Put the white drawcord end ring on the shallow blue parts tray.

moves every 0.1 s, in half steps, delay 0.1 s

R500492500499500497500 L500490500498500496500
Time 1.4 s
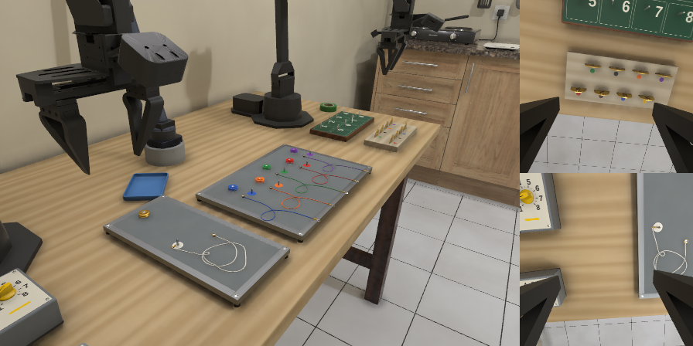C526 R454545350499600500558500582066 L587546507499600501558500582066

R503502507499490497500
R508520517500476500500
R513536531500456500500
R517550543499438502490
R519556550500426500500
R520558552500420500487
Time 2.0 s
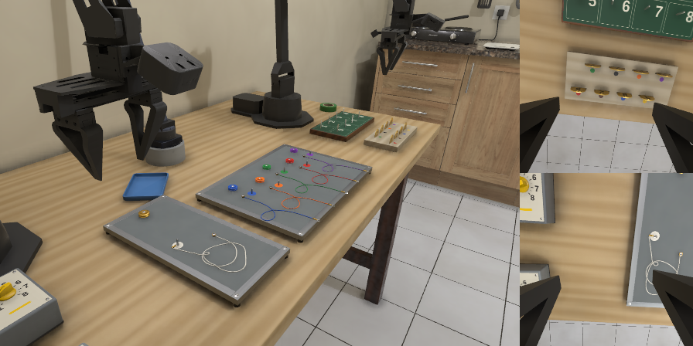C526 R456550354499600500537500593057 L587546507499600501558500582066

R522558553500420500500
R520560555500420500491
R520562552500420500500
R518564551500420500491
R519566547500420500500
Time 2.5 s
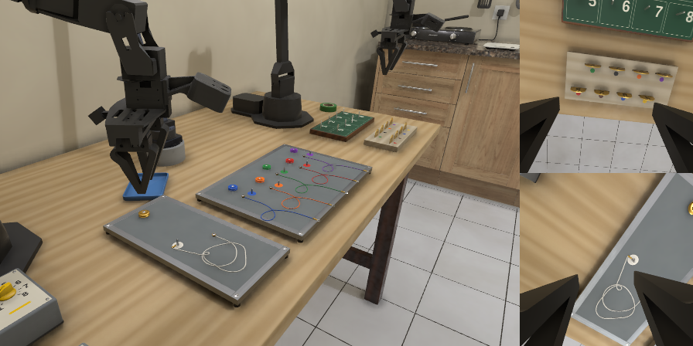C526 R460561364499600500483500599035 L587546507499600501558500582066

R517568543500420500500
R513572538500420500500
R510574531500422500500
R506570523500438500500
R504562515500460500500
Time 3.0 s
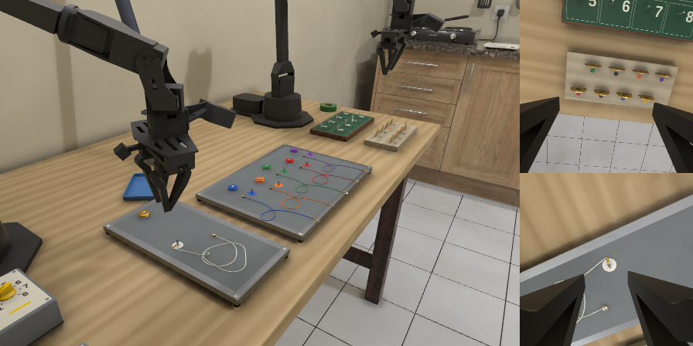C526 R462574371499600500434500575030 L587546507499600501558500582066

R502544508
R501526503
hold
hold
R500504500500498500492
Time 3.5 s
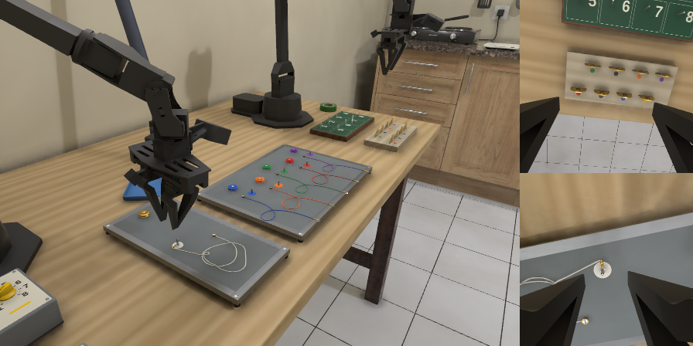C526 R463581372499600500426500567030 L587546507499600501558500582066

R501516496
R504530491499498497487
R505546489499496497500
R504556491498496496500
R502552494499496497500
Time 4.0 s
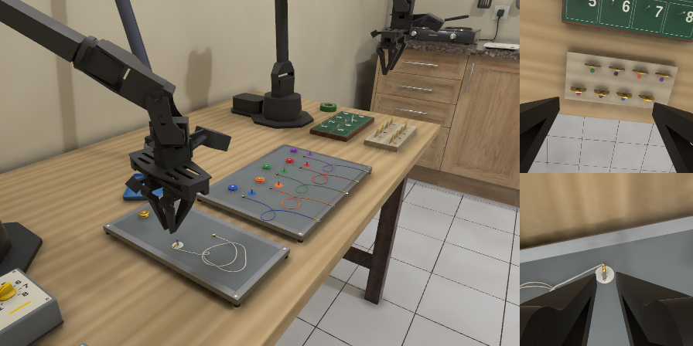C526 R463586371500600499425501566014 L587546507499600501558500582066

R502540497
R501524498
R501512498
hold
R499504497500500500496
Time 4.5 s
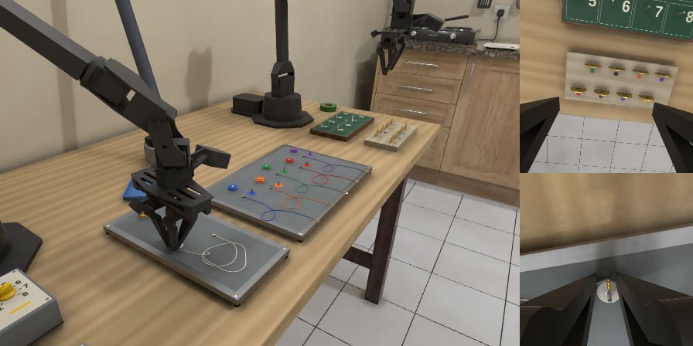C526 R464592371501600499424502565014 L587546507499600501558500582066

hold
R498504499500500500489
hold
hold
hold
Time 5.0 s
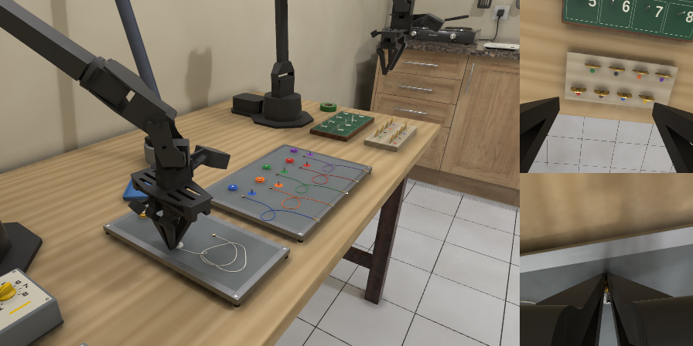C526 R463592371501600499424501565002 L587546507499600501558500582066

hold
hold
R508482498501500496500
R516460499500500493500
R516444499501500491500
R517432500
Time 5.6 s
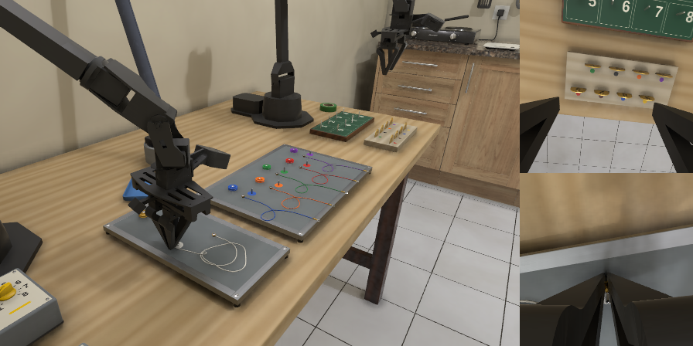C526 R463591371500600499424500565002 L587546507499600501558500582066

R516424499501500488500
R514428500
R512440501
hold
hold
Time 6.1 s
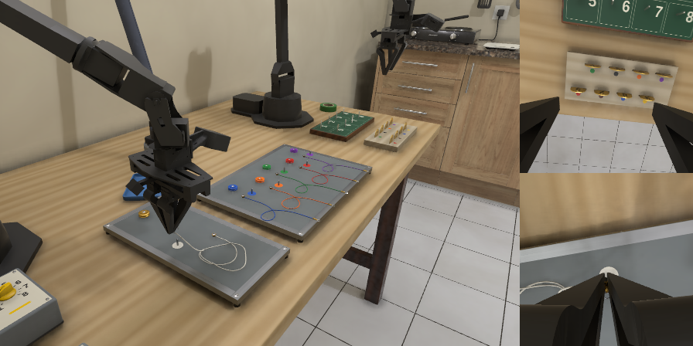C526 R463583371501600499424501565002 L587546507499600501558500582066

hold
R508464513503500492500
R501456530506500495500
R489446555508500498500
R479438577512500501500
R467438601514500505500
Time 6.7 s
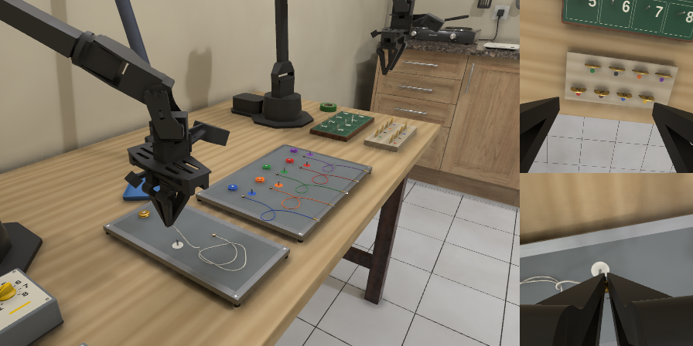C526 R462581375498600501424498565002 L587546507499600501558500582066

R458444619516500508500
R450464630517498514500
R445482637518498517500
R446496640519498515500
R447506641519500515500
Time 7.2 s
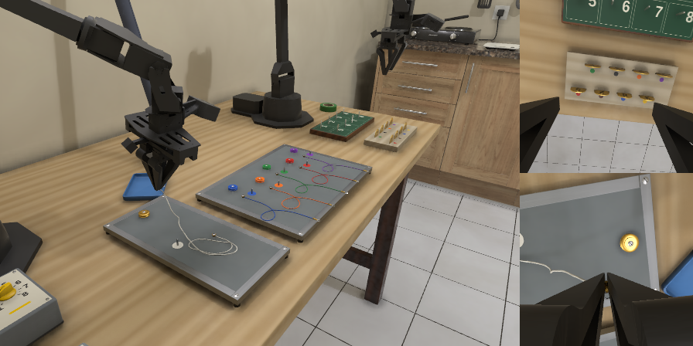C526 R452576397488599511425484565002 L587546507499600501558500582066

R447520638517500514500
R450528633515500513500
R452538620510498510500
R457544602
R467540577503500502500
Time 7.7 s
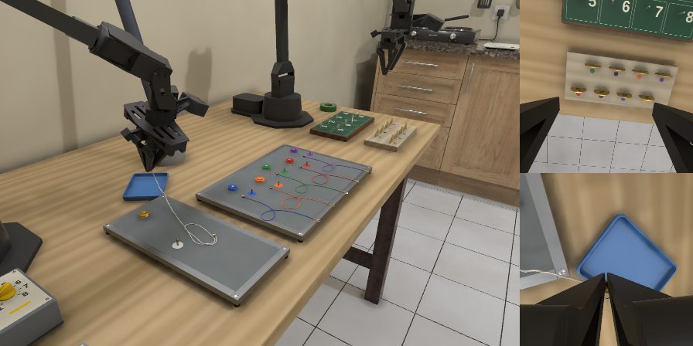C526 R441582421478596519428471563002 L587546507499600501558500582066

R479530556
R488518535
hold
R499502512
hold
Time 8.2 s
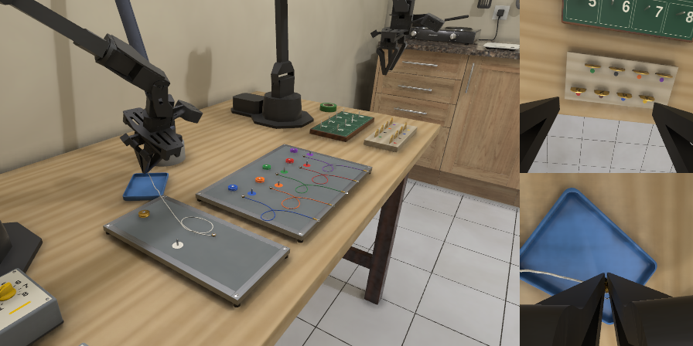C526 R437587429477595519428470562002 L587546507499600501558500582066

hold
R501508503501500498500
R497520501500498500500
R496532499
R496540499
R497536501
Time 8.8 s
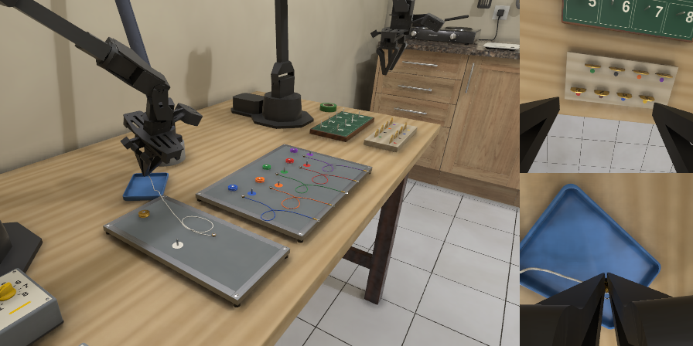C526 R437590429477595519428470562002 L587546507499600501558500582066

R499530502
R499518502
hold
hold
hold
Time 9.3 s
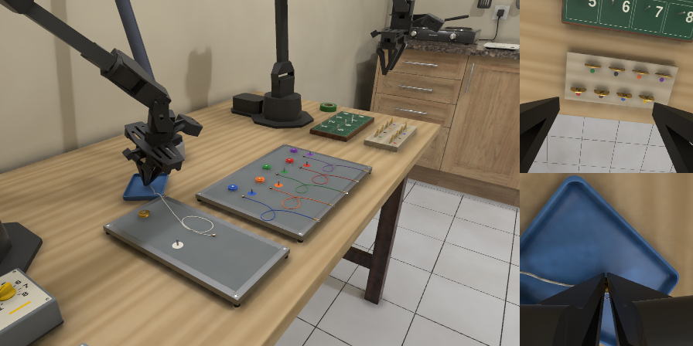C526 R437594429477595519427470562002 L587546507499600501558500582066

R499500502502500501510
R499500502502500501506
R500496500501500498500
R509472501502500497500
R518442502505502493500
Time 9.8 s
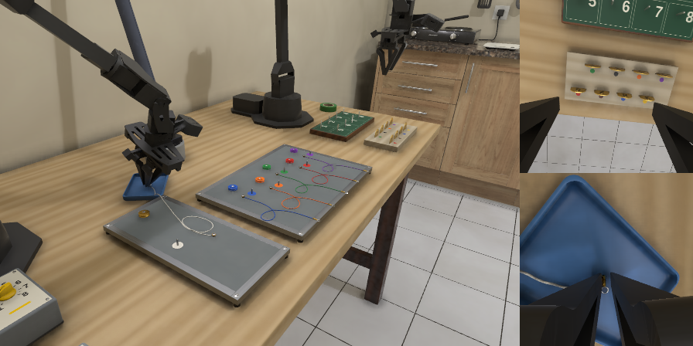C526 R437595429476595519427470562005 L587546507499600501558500582066

R522406500506502492500
R526372501508502488519
R524350497
R522342493508500491539
R519356494
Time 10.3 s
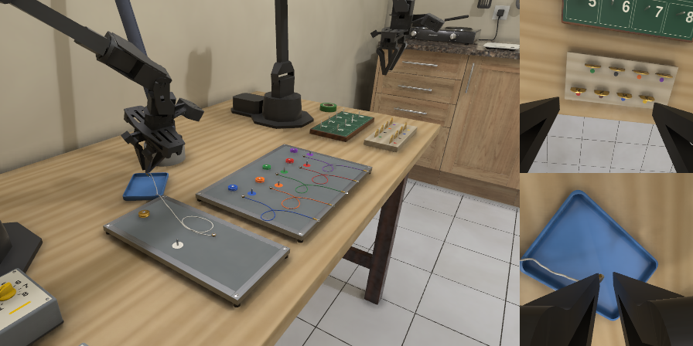C526 R439580428477595519428470562019 L587546507499600501558500582066

R514380493
R511414495505500493500
R508440498
hold
hold
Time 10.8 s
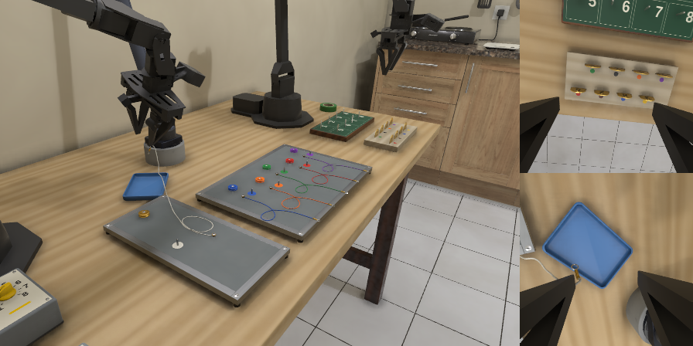C526 R440566426476595519428470562044 L587546507499600501558500582066

hold
hold
hold
hold
hold
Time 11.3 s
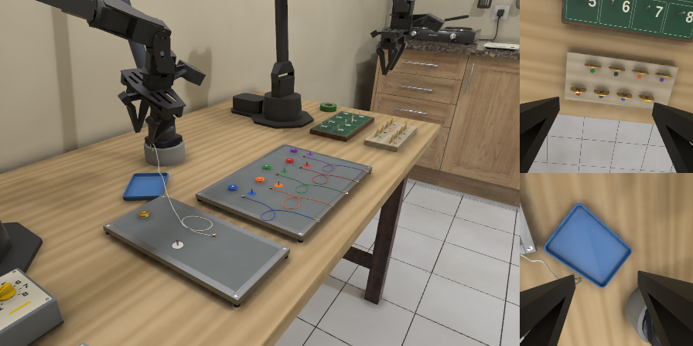C526 R440566426476595519428470562044 L587546507499600501558500582066

hold
hold
hold
R499486497508480484492
R495504494513458477483
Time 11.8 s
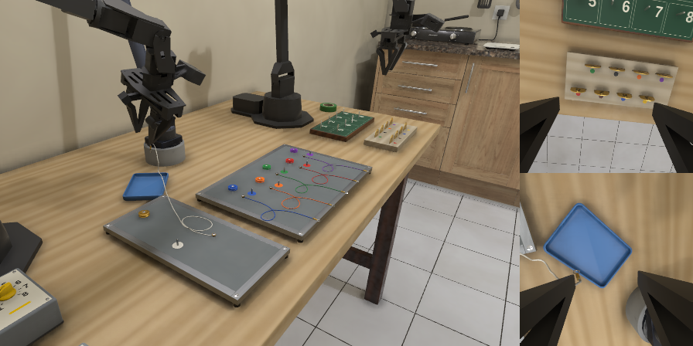C526 R440566426476595519427470562043 L587546507499600501558500582066

R488518489516436470500
R486524488518426466488
R486524488518422464500
R489522488518422464491
R488522489518422464500
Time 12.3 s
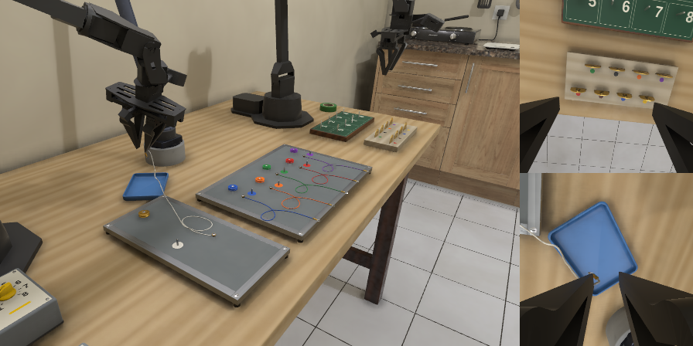C526 R438573424484597518404480522014 L587546507499600501558500582066

R490524490518422464500
R493526493519422465500
R493530495519422465500
R498538496516428470500
R501546498512438475500
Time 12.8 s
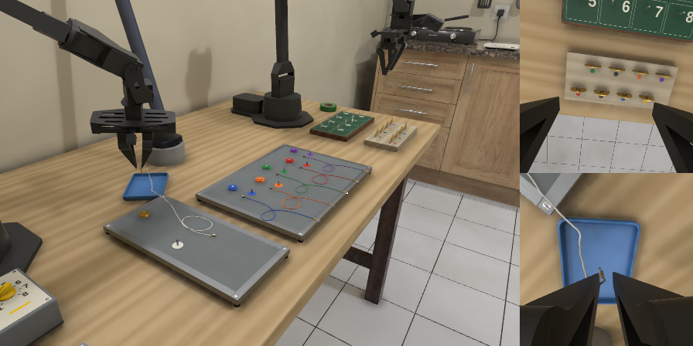C526 R436583422494597522407502462009 L587546507499600501558500582066

R509542508511458481500
R516538518508478488500
R520532524
R521526526
R524518529
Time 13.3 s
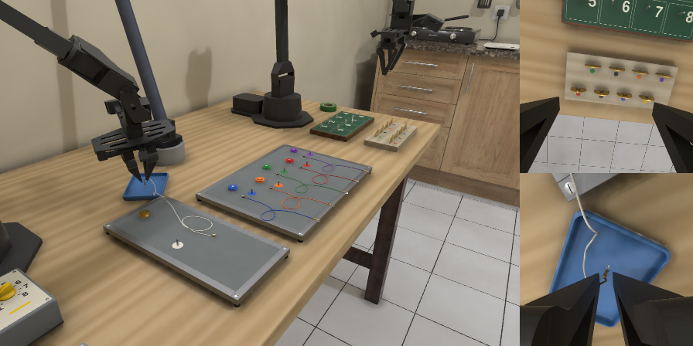C526 R438589423497597525417511446009 L587546507499600501558500582066

R524512529
R520506524
hold
R510498514
hold
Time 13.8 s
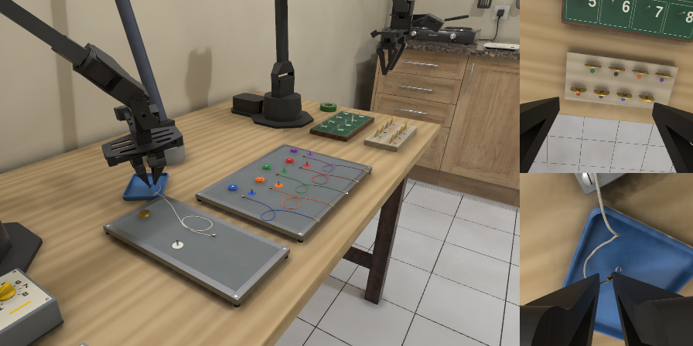C526 R440592426497597525417511446009 L587546507499600501558500582066

hold
hold
hold
hold
hold
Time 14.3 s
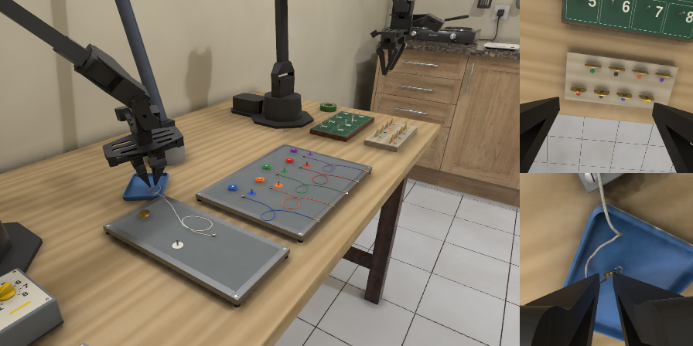C526 R440593427497597525417511446009 L587546507499600501558500582066

R513496506
R515502503
R511508498501500498500
R505514496500502500500
R501512496
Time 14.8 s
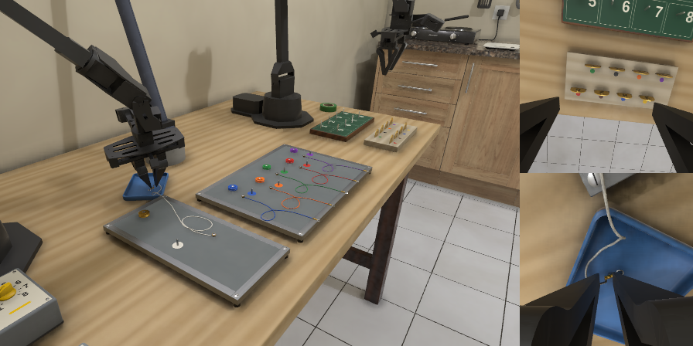C526 R441594426497597525417511446009 L587546507499600501558500582066

hold
hold
R498506496499500502500
hold
hold
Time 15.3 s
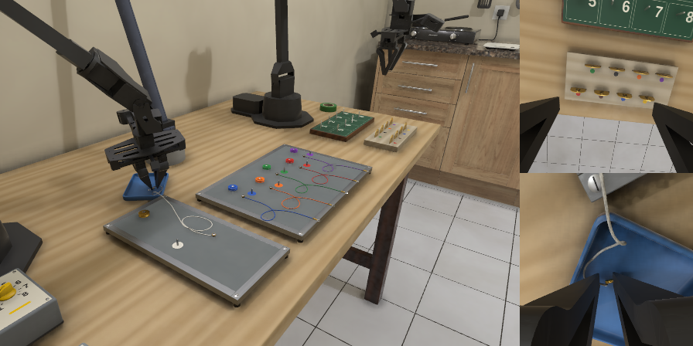C526 R441594426497597525416512446009 L587546507499600501558500582066

hold
hold
hold
hold
R498508496
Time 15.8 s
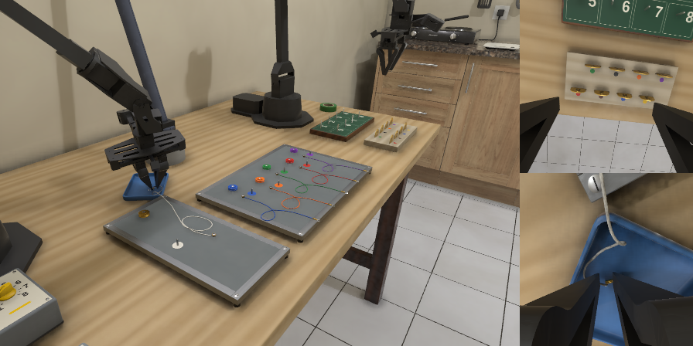C526 R441594426497597525416512446009 L587546507499600501558500582066

R499508497499500502505
R503504502
R507502505499498502506
R508500506497498501500
R508500506497498501506
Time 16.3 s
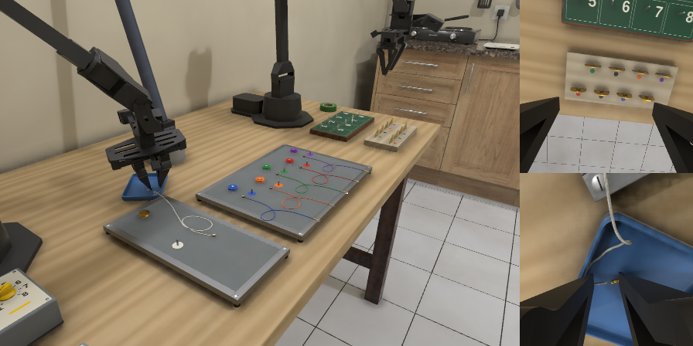C526 R442594427497597525416511446019 L587546507499600501558500582066

R511500505
R513500506
hold
hold
hold
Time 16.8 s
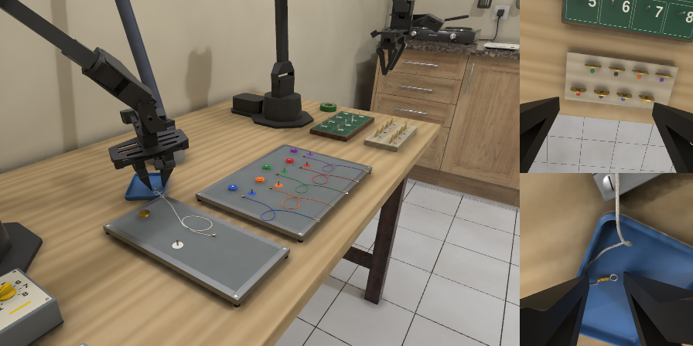C526 R443594427497597525417511446024 L587546507499600501558500582066

hold
R508478503502500497493
R506460502505500493484
R496452492503500495500
R484448484
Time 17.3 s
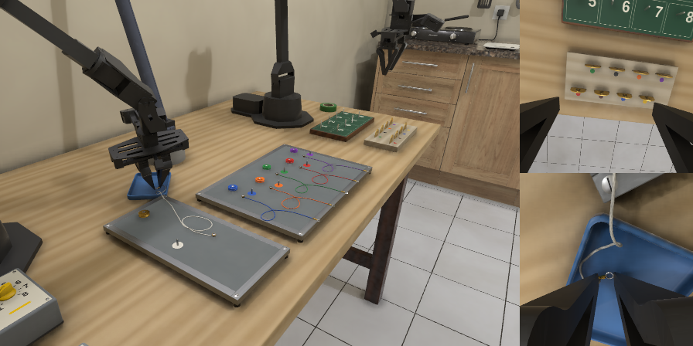C526 R442593427496597524417510445007 L587546507499600501558500582066

R473454476
R468466473506502495500
R473478476
R481488485
R499500497
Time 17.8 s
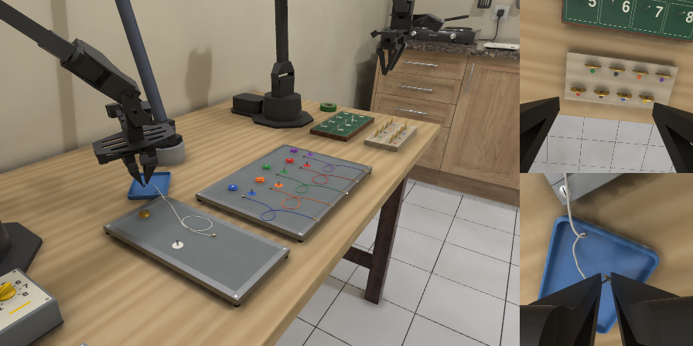C526 R436590422496597525417511446007 L587546507499600501558500582066

R515508510503502495500
R525512517
R527516521
R529512522501500498500
R526506522
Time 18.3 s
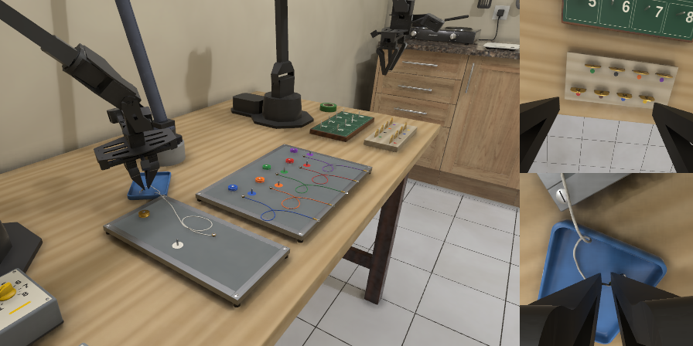C526 R439593423498597525417512446007 L587546507499600501558500582066

hold
R515498513503500499500
hold
hold
hold
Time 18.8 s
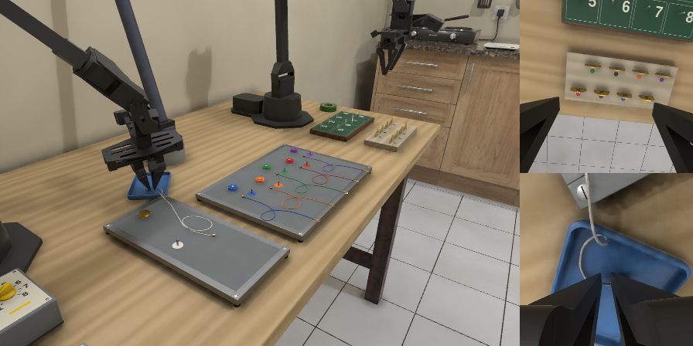C526 R441594425497597525417512446007 L587546507499600501558500582066

R502502501500500500500
R497508498
R497510498499500502500
R495510497499500502507
hold
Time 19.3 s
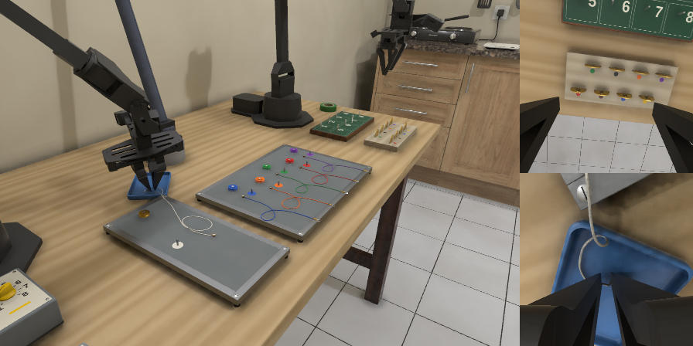C526 R441594425497597525416512446012 L587546507499600501558500582066

hold
hold
hold
hold
hold
hold
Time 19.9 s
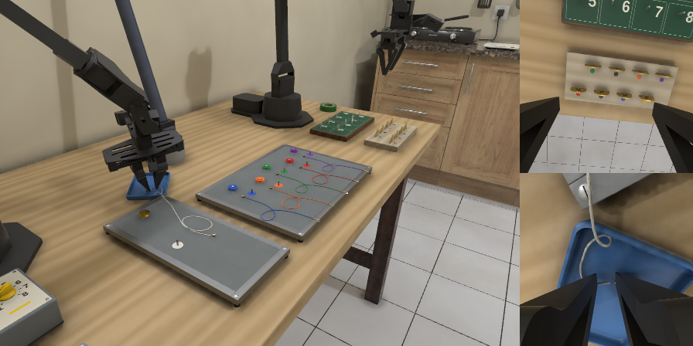C526 R441594425498597526416512447013 L587546507499600501558500582066

hold
hold
R493508495499500502497
hold
R497500498
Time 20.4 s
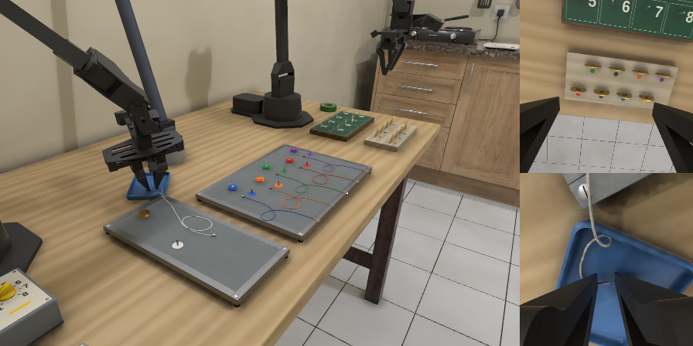C526 R441594425497597526416512447010 L587546507499600501558500582066

R503478502501498498500
R507456505502498494514
R508434506
R510422510
R512432511
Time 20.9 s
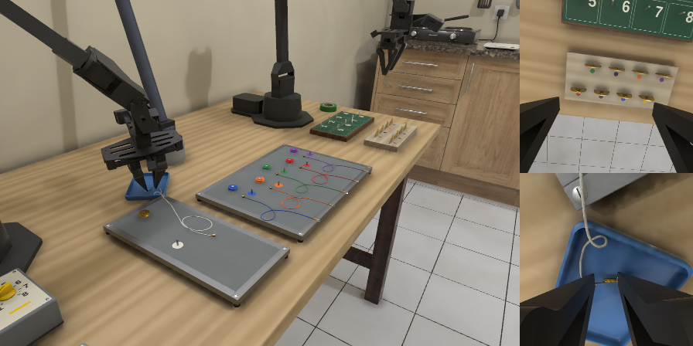C526 R440591424496597524416510446024 L587546507499600501558500582066

R510450510
hold
hold
hold
hold
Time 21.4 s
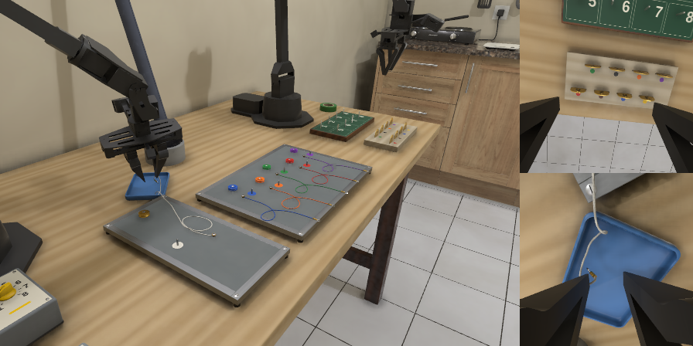C526 R440588424497597524417510446024 L587546507499600501558500582066

hold
hold
hold
hold
hold
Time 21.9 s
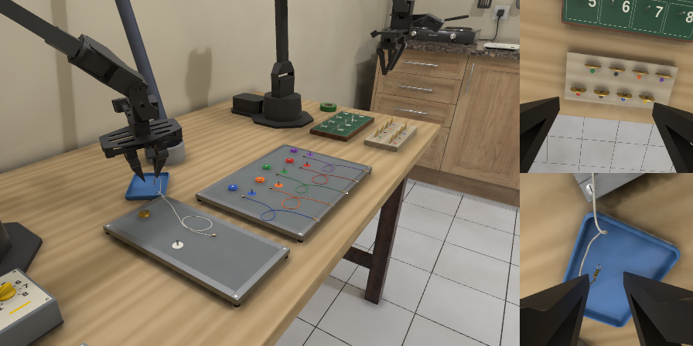C526 R440588424497597524417511446024 L587546507499600501558500582066

hold
hold
hold
hold
hold
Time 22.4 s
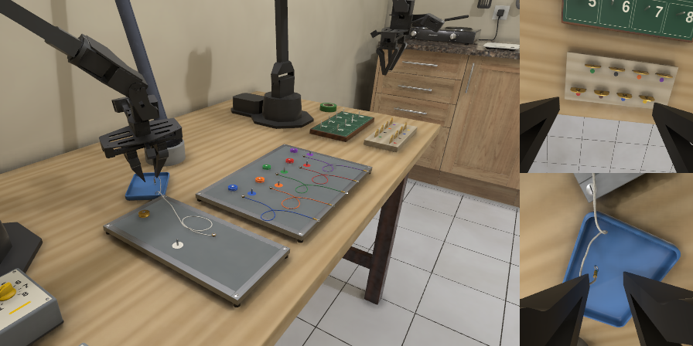C526 R440587424497597524417511446024 L587546507499600501558500582066

hold
hold
hold
hold
hold
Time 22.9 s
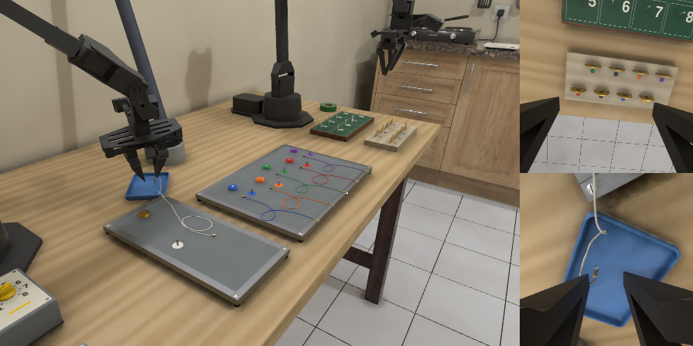C526 R440587424497597524417511446024 L587546507499600501558500582066

hold
R503470507510514500509 L482486490491506496500
R498466506514528505516 L461486479482514495500
R497456508520544506500 L429486459468526493500
R500448507523556509500 L397486442457538492500
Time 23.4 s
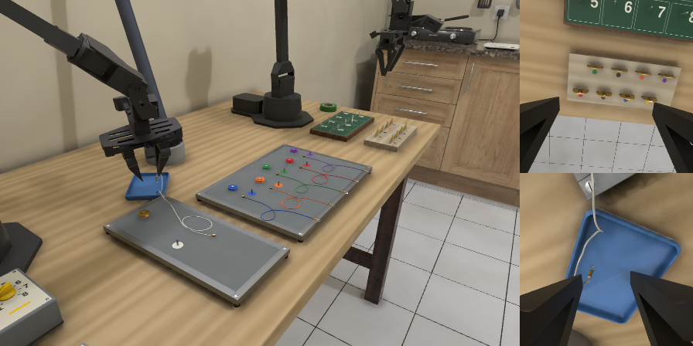C526 R440586425496596527412510453040 L584547505499600497561503580066

R503442509528562509500 L371488427447548493500
R505438511528566509500 L351492417440554493500
R504438508528566509500 L341494411436556495500
R503438509527566511500 L336496410434558494495
R503438509527564511500 L333496411433558495500
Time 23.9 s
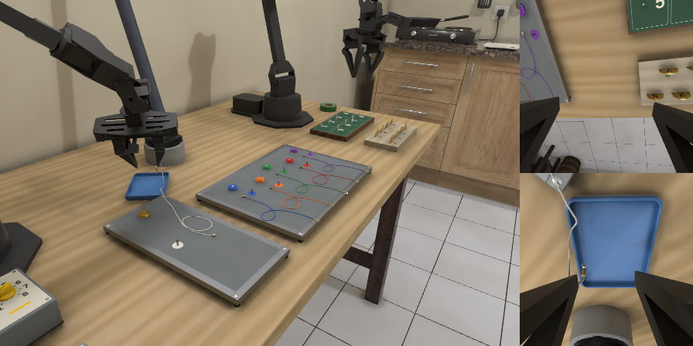C526 R439579426501592540400504494040 L559548491494593465583524551066

R502438508528564512500 L332496412435558497493
R502440508528564512500 L330502413436556498500
R500440510527564511500 L330508413440556500493
R502440508527564511500 L330508413440556500500
R500442507526560508500 L330506413440556500494
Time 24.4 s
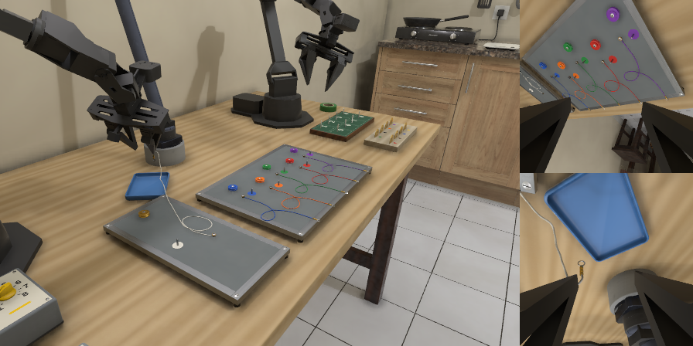C526 R439571427512586550408491537040 L528550474475573436594534502048

R498446506523550506500 L330510416441554501500
R499454504519540504500 L330510416441554501493
R499464504 L328502414440554503500
R501472503508512498500 L328496412439556504495
L332500409439556507500
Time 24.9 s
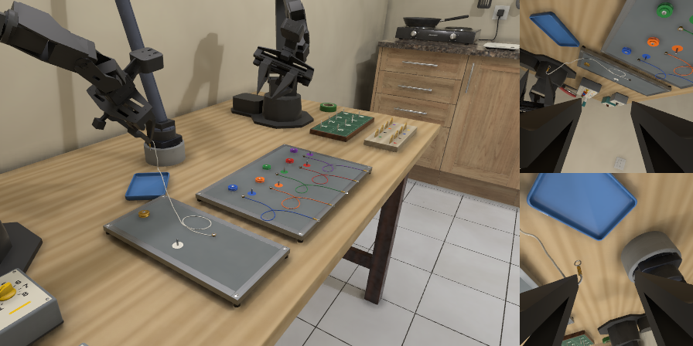C526 R439565428522581554423480561040 L495552458448545427585521452031

R502480501503502495500 L336508407439554507500
L343526407449544507500
R501480503 L353544407462532506500
R501480503 L368558410478520504500
L388564416489510502500
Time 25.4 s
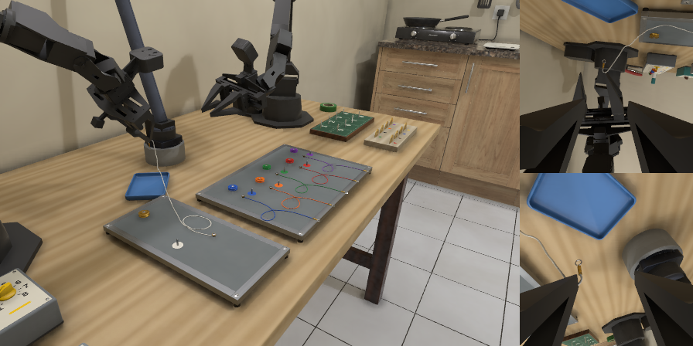C526 R439565428522582554424480562040 L465558441425521437565500424030

L413554433
L436538449
L460518466
hold
hold
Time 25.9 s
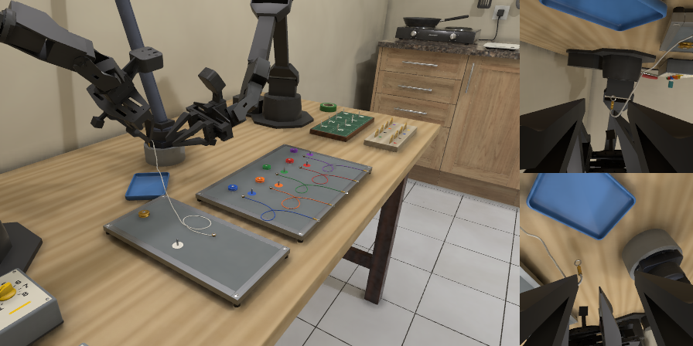C526 R439565428522582554424480562040 L451569431423520439562499422030

hold
hold
L486482485497500501482
L477480477
L468476469
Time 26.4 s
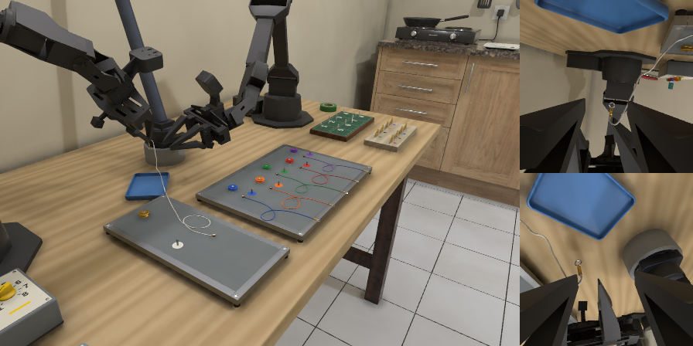C526 R439565428522582554424480562040 L450569430424520439563499422021

L463474465
L465474466
L468476469
L474478475
L477480480
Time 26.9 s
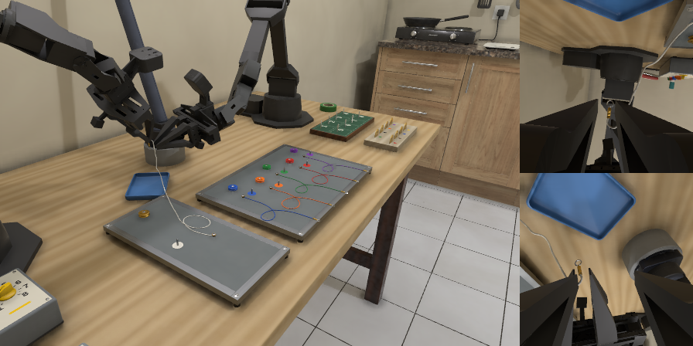C526 R439565428522582554424480562040 L445568425424521439563499422012

L484480484
hold
hold
hold
hold
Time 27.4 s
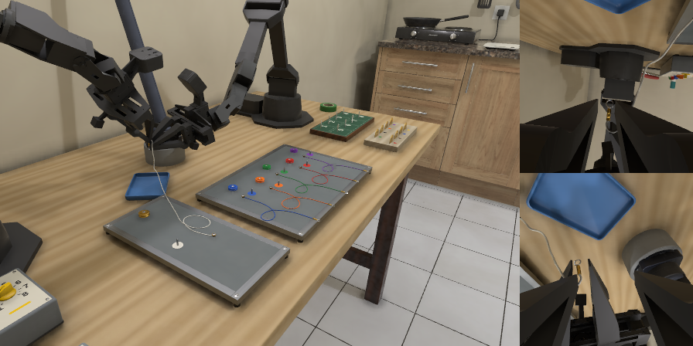C526 R439565428522582554424480562040 L443567423424521439563499422012

hold
hold
hold
hold
hold
hold
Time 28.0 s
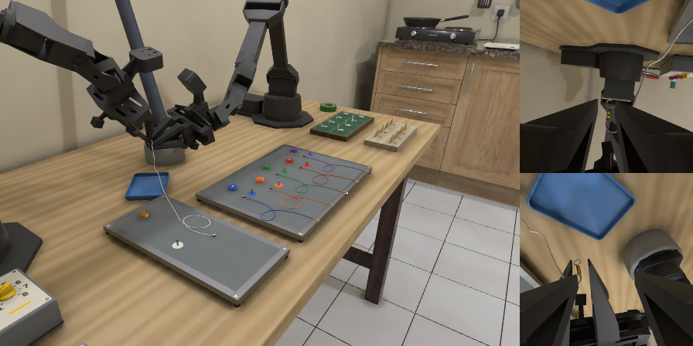C526 R439565428522582554424480562040 L443567423424521439562499422012

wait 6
L496480492497498505500
L498476489497498508497
hold
L497476491497498505500
hold
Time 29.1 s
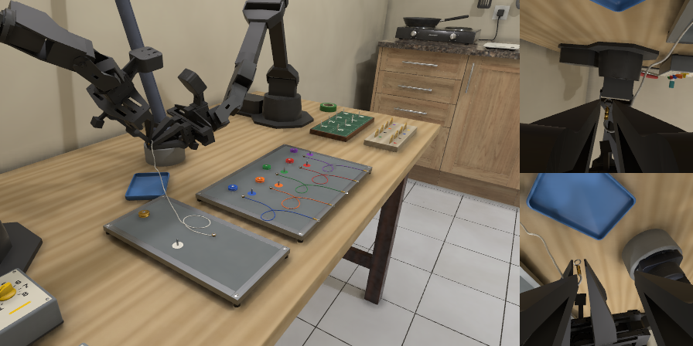C526 R439565428522581554424480562040 L443567422424520438563500422008

hold
hold
L497478493496500502492
hold
hold
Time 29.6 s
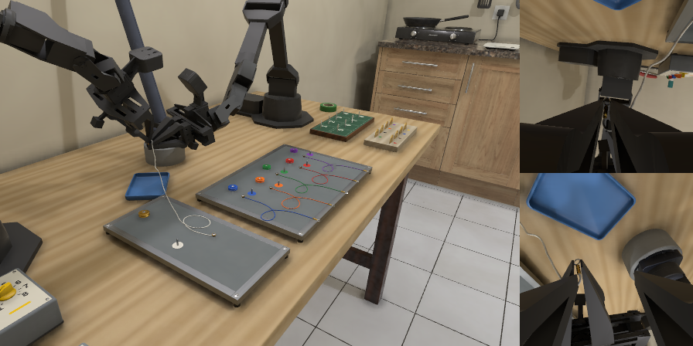C526 R439565428522581554424480562040 L443567422424520438564501423002

hold
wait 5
R498480499
R495478494505500496500
R494478491
R492480490
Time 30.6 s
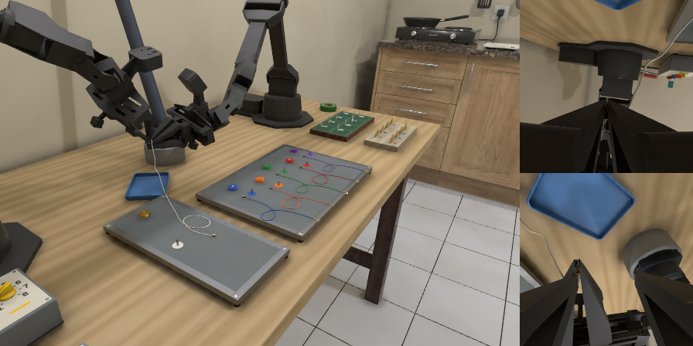C526 R439565428522581554424480562040 L443567422424520438563501423002

R496482492502502497500
R496482495
hold
hold
R498478499
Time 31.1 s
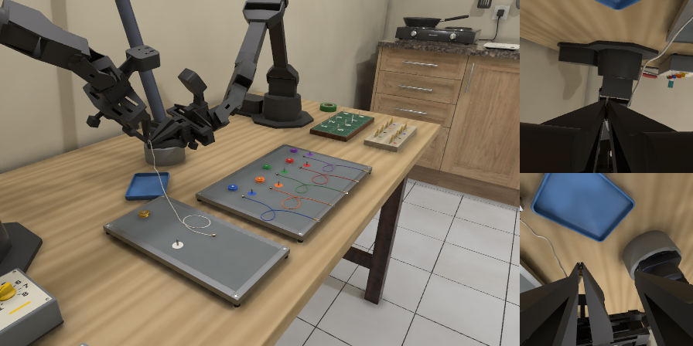C526 R438564426522582553425480563040 L443567422424520438563501423002

R498472499506498495500
R500466500
R502462501
hold
hold
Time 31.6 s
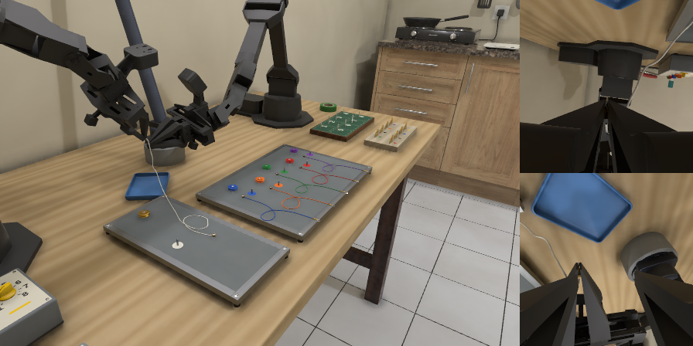C526 R437563426521582554424479562040 L443567422424520438563501423002

R508468503506502492500
hold
hold
hold
hold
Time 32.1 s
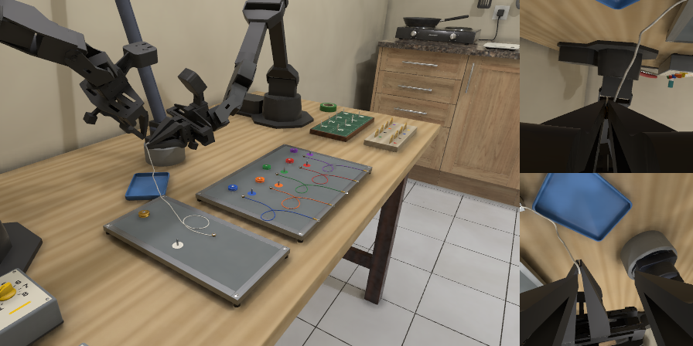C526 R437563426522582554424480562040 L443567422424520438563501423002

hold
R504462498
R501448488 L498478496
R494432467501506496500 L497466498502506497500
R489422442493512500500 L497460498511510488500
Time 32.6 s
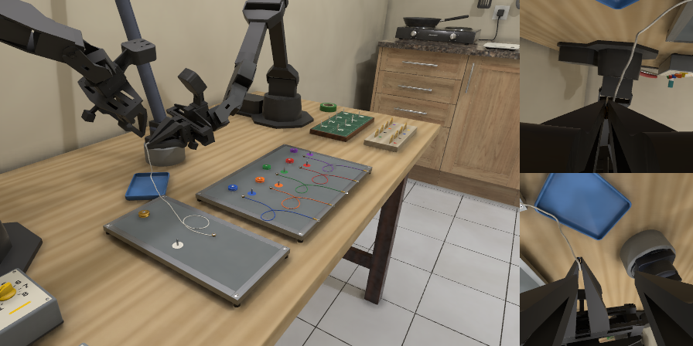C526 R437560424522582553425480562040 L443567422424521439563502422002

R489426410482520505500 L495480497522514479500
R493438386476526508500 L499500494526518472500
R499454371472530510500 L497504498527520470500
R501466363470532509500 L496508499527522470500
R504472360469532510500 L493516503529522469500
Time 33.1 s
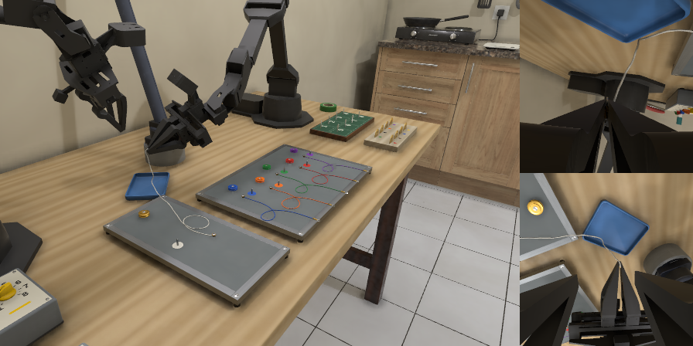C526 R435552404521591535437485576040 L442572424423545455555511417002

R504476360469532510500 L489518505529524469500
R505482368469530513500 L491516506530524467500
R503486381472526512500 L491516506531522468500
R504488406477522509500 L492516504531522468500
R503488432484516506500 L493516503531522468500
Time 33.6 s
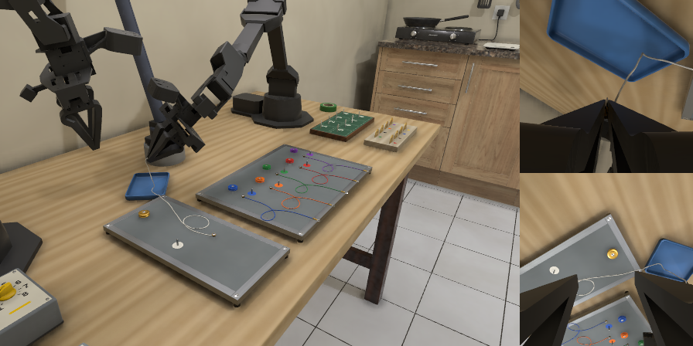C526 R434551380516598512453496588040 L440578426430568480546522414002

R504490459491510503500 L494516501530522470500
L496514502530522470500
L495512504529520471500
L495510504528518473500
L495502504518514481500
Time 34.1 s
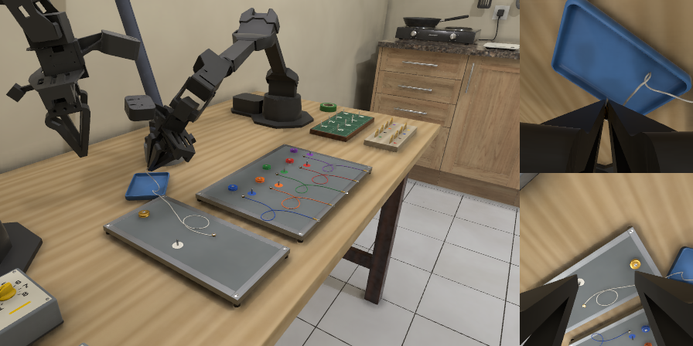C526 R434551375514599508457499590040 L440584427446584508540534415002

hold
L497486498501504496500
hold
hold
L495496497
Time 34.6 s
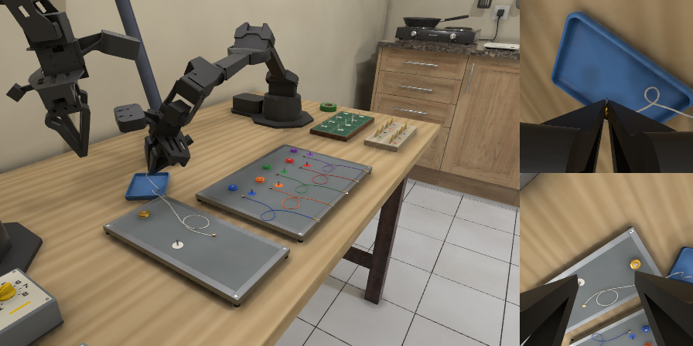C526 R434551375514599508457499590040 L441585427450585512540536415002

L494508498498500503500
L494522498
L493528500
L496524499
L496516499
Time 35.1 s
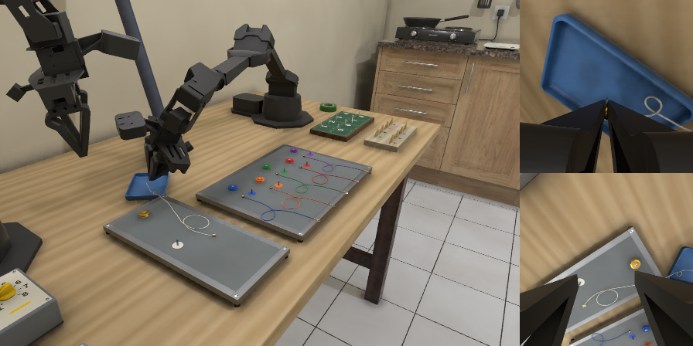C526 R434551375514599508457499590040 L440590427449585512540536415002

hold
hold
hold
hold
L496490499499500502510
L496490499499500502506
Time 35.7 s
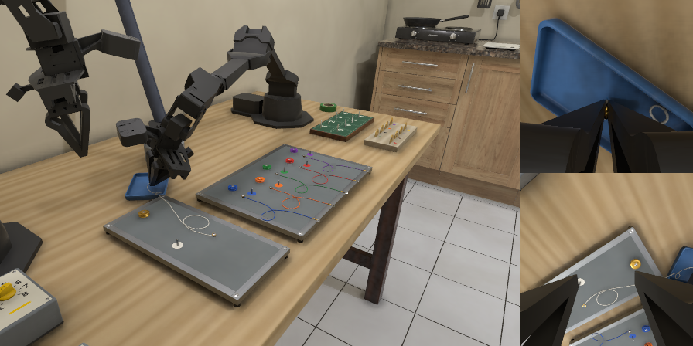C526 R434551375514599508457499591040 L440592427449585512540536416002

hold
R506494499
L497482498496500502500
L502444489492500504500
L508400484487500505500
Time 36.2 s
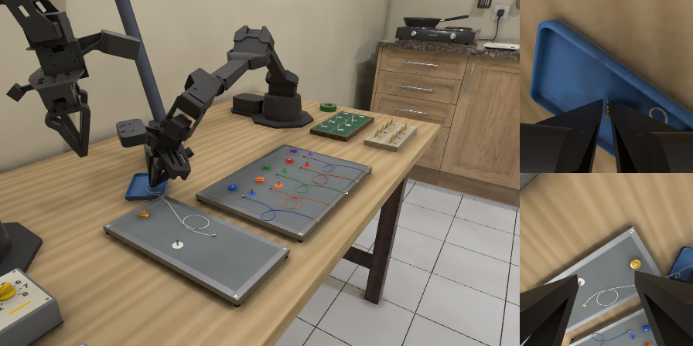C526 R434551374514599508457499590040 L440592427449585512540536416005

L517362482
L525328481484500506519
L531304483
L535306488485500504535
L531344490491500503500
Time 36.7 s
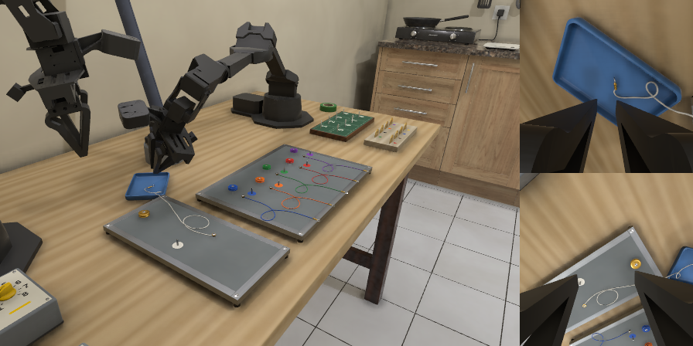C526 R434551374514599508457499590040 L444578426449585513539536415022

L526390494496500502500
R506494499 L518430495
L509468497499500502500
hold
hold
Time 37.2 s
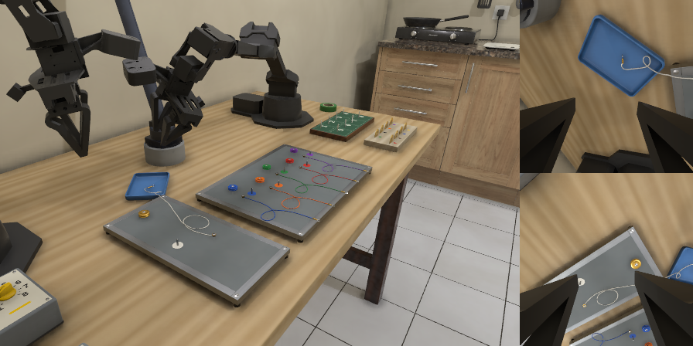C526 R434551374514599508457499590040 L448564426449585513539536415044

L499480497
hold
hold
hold
hold
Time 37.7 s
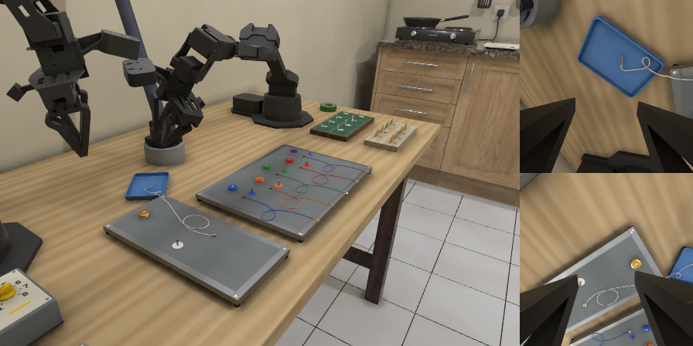C526 R434551374514599508457499590040 L448564426449585513539536415044

hold
hold
hold
hold
hold
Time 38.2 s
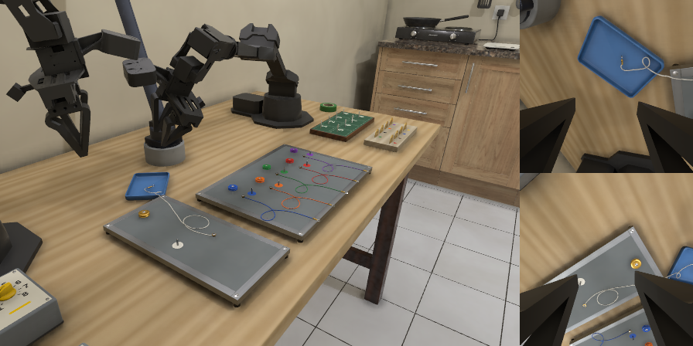C526 R434551374514599508457499590040 L448564426449585513539536415044

done
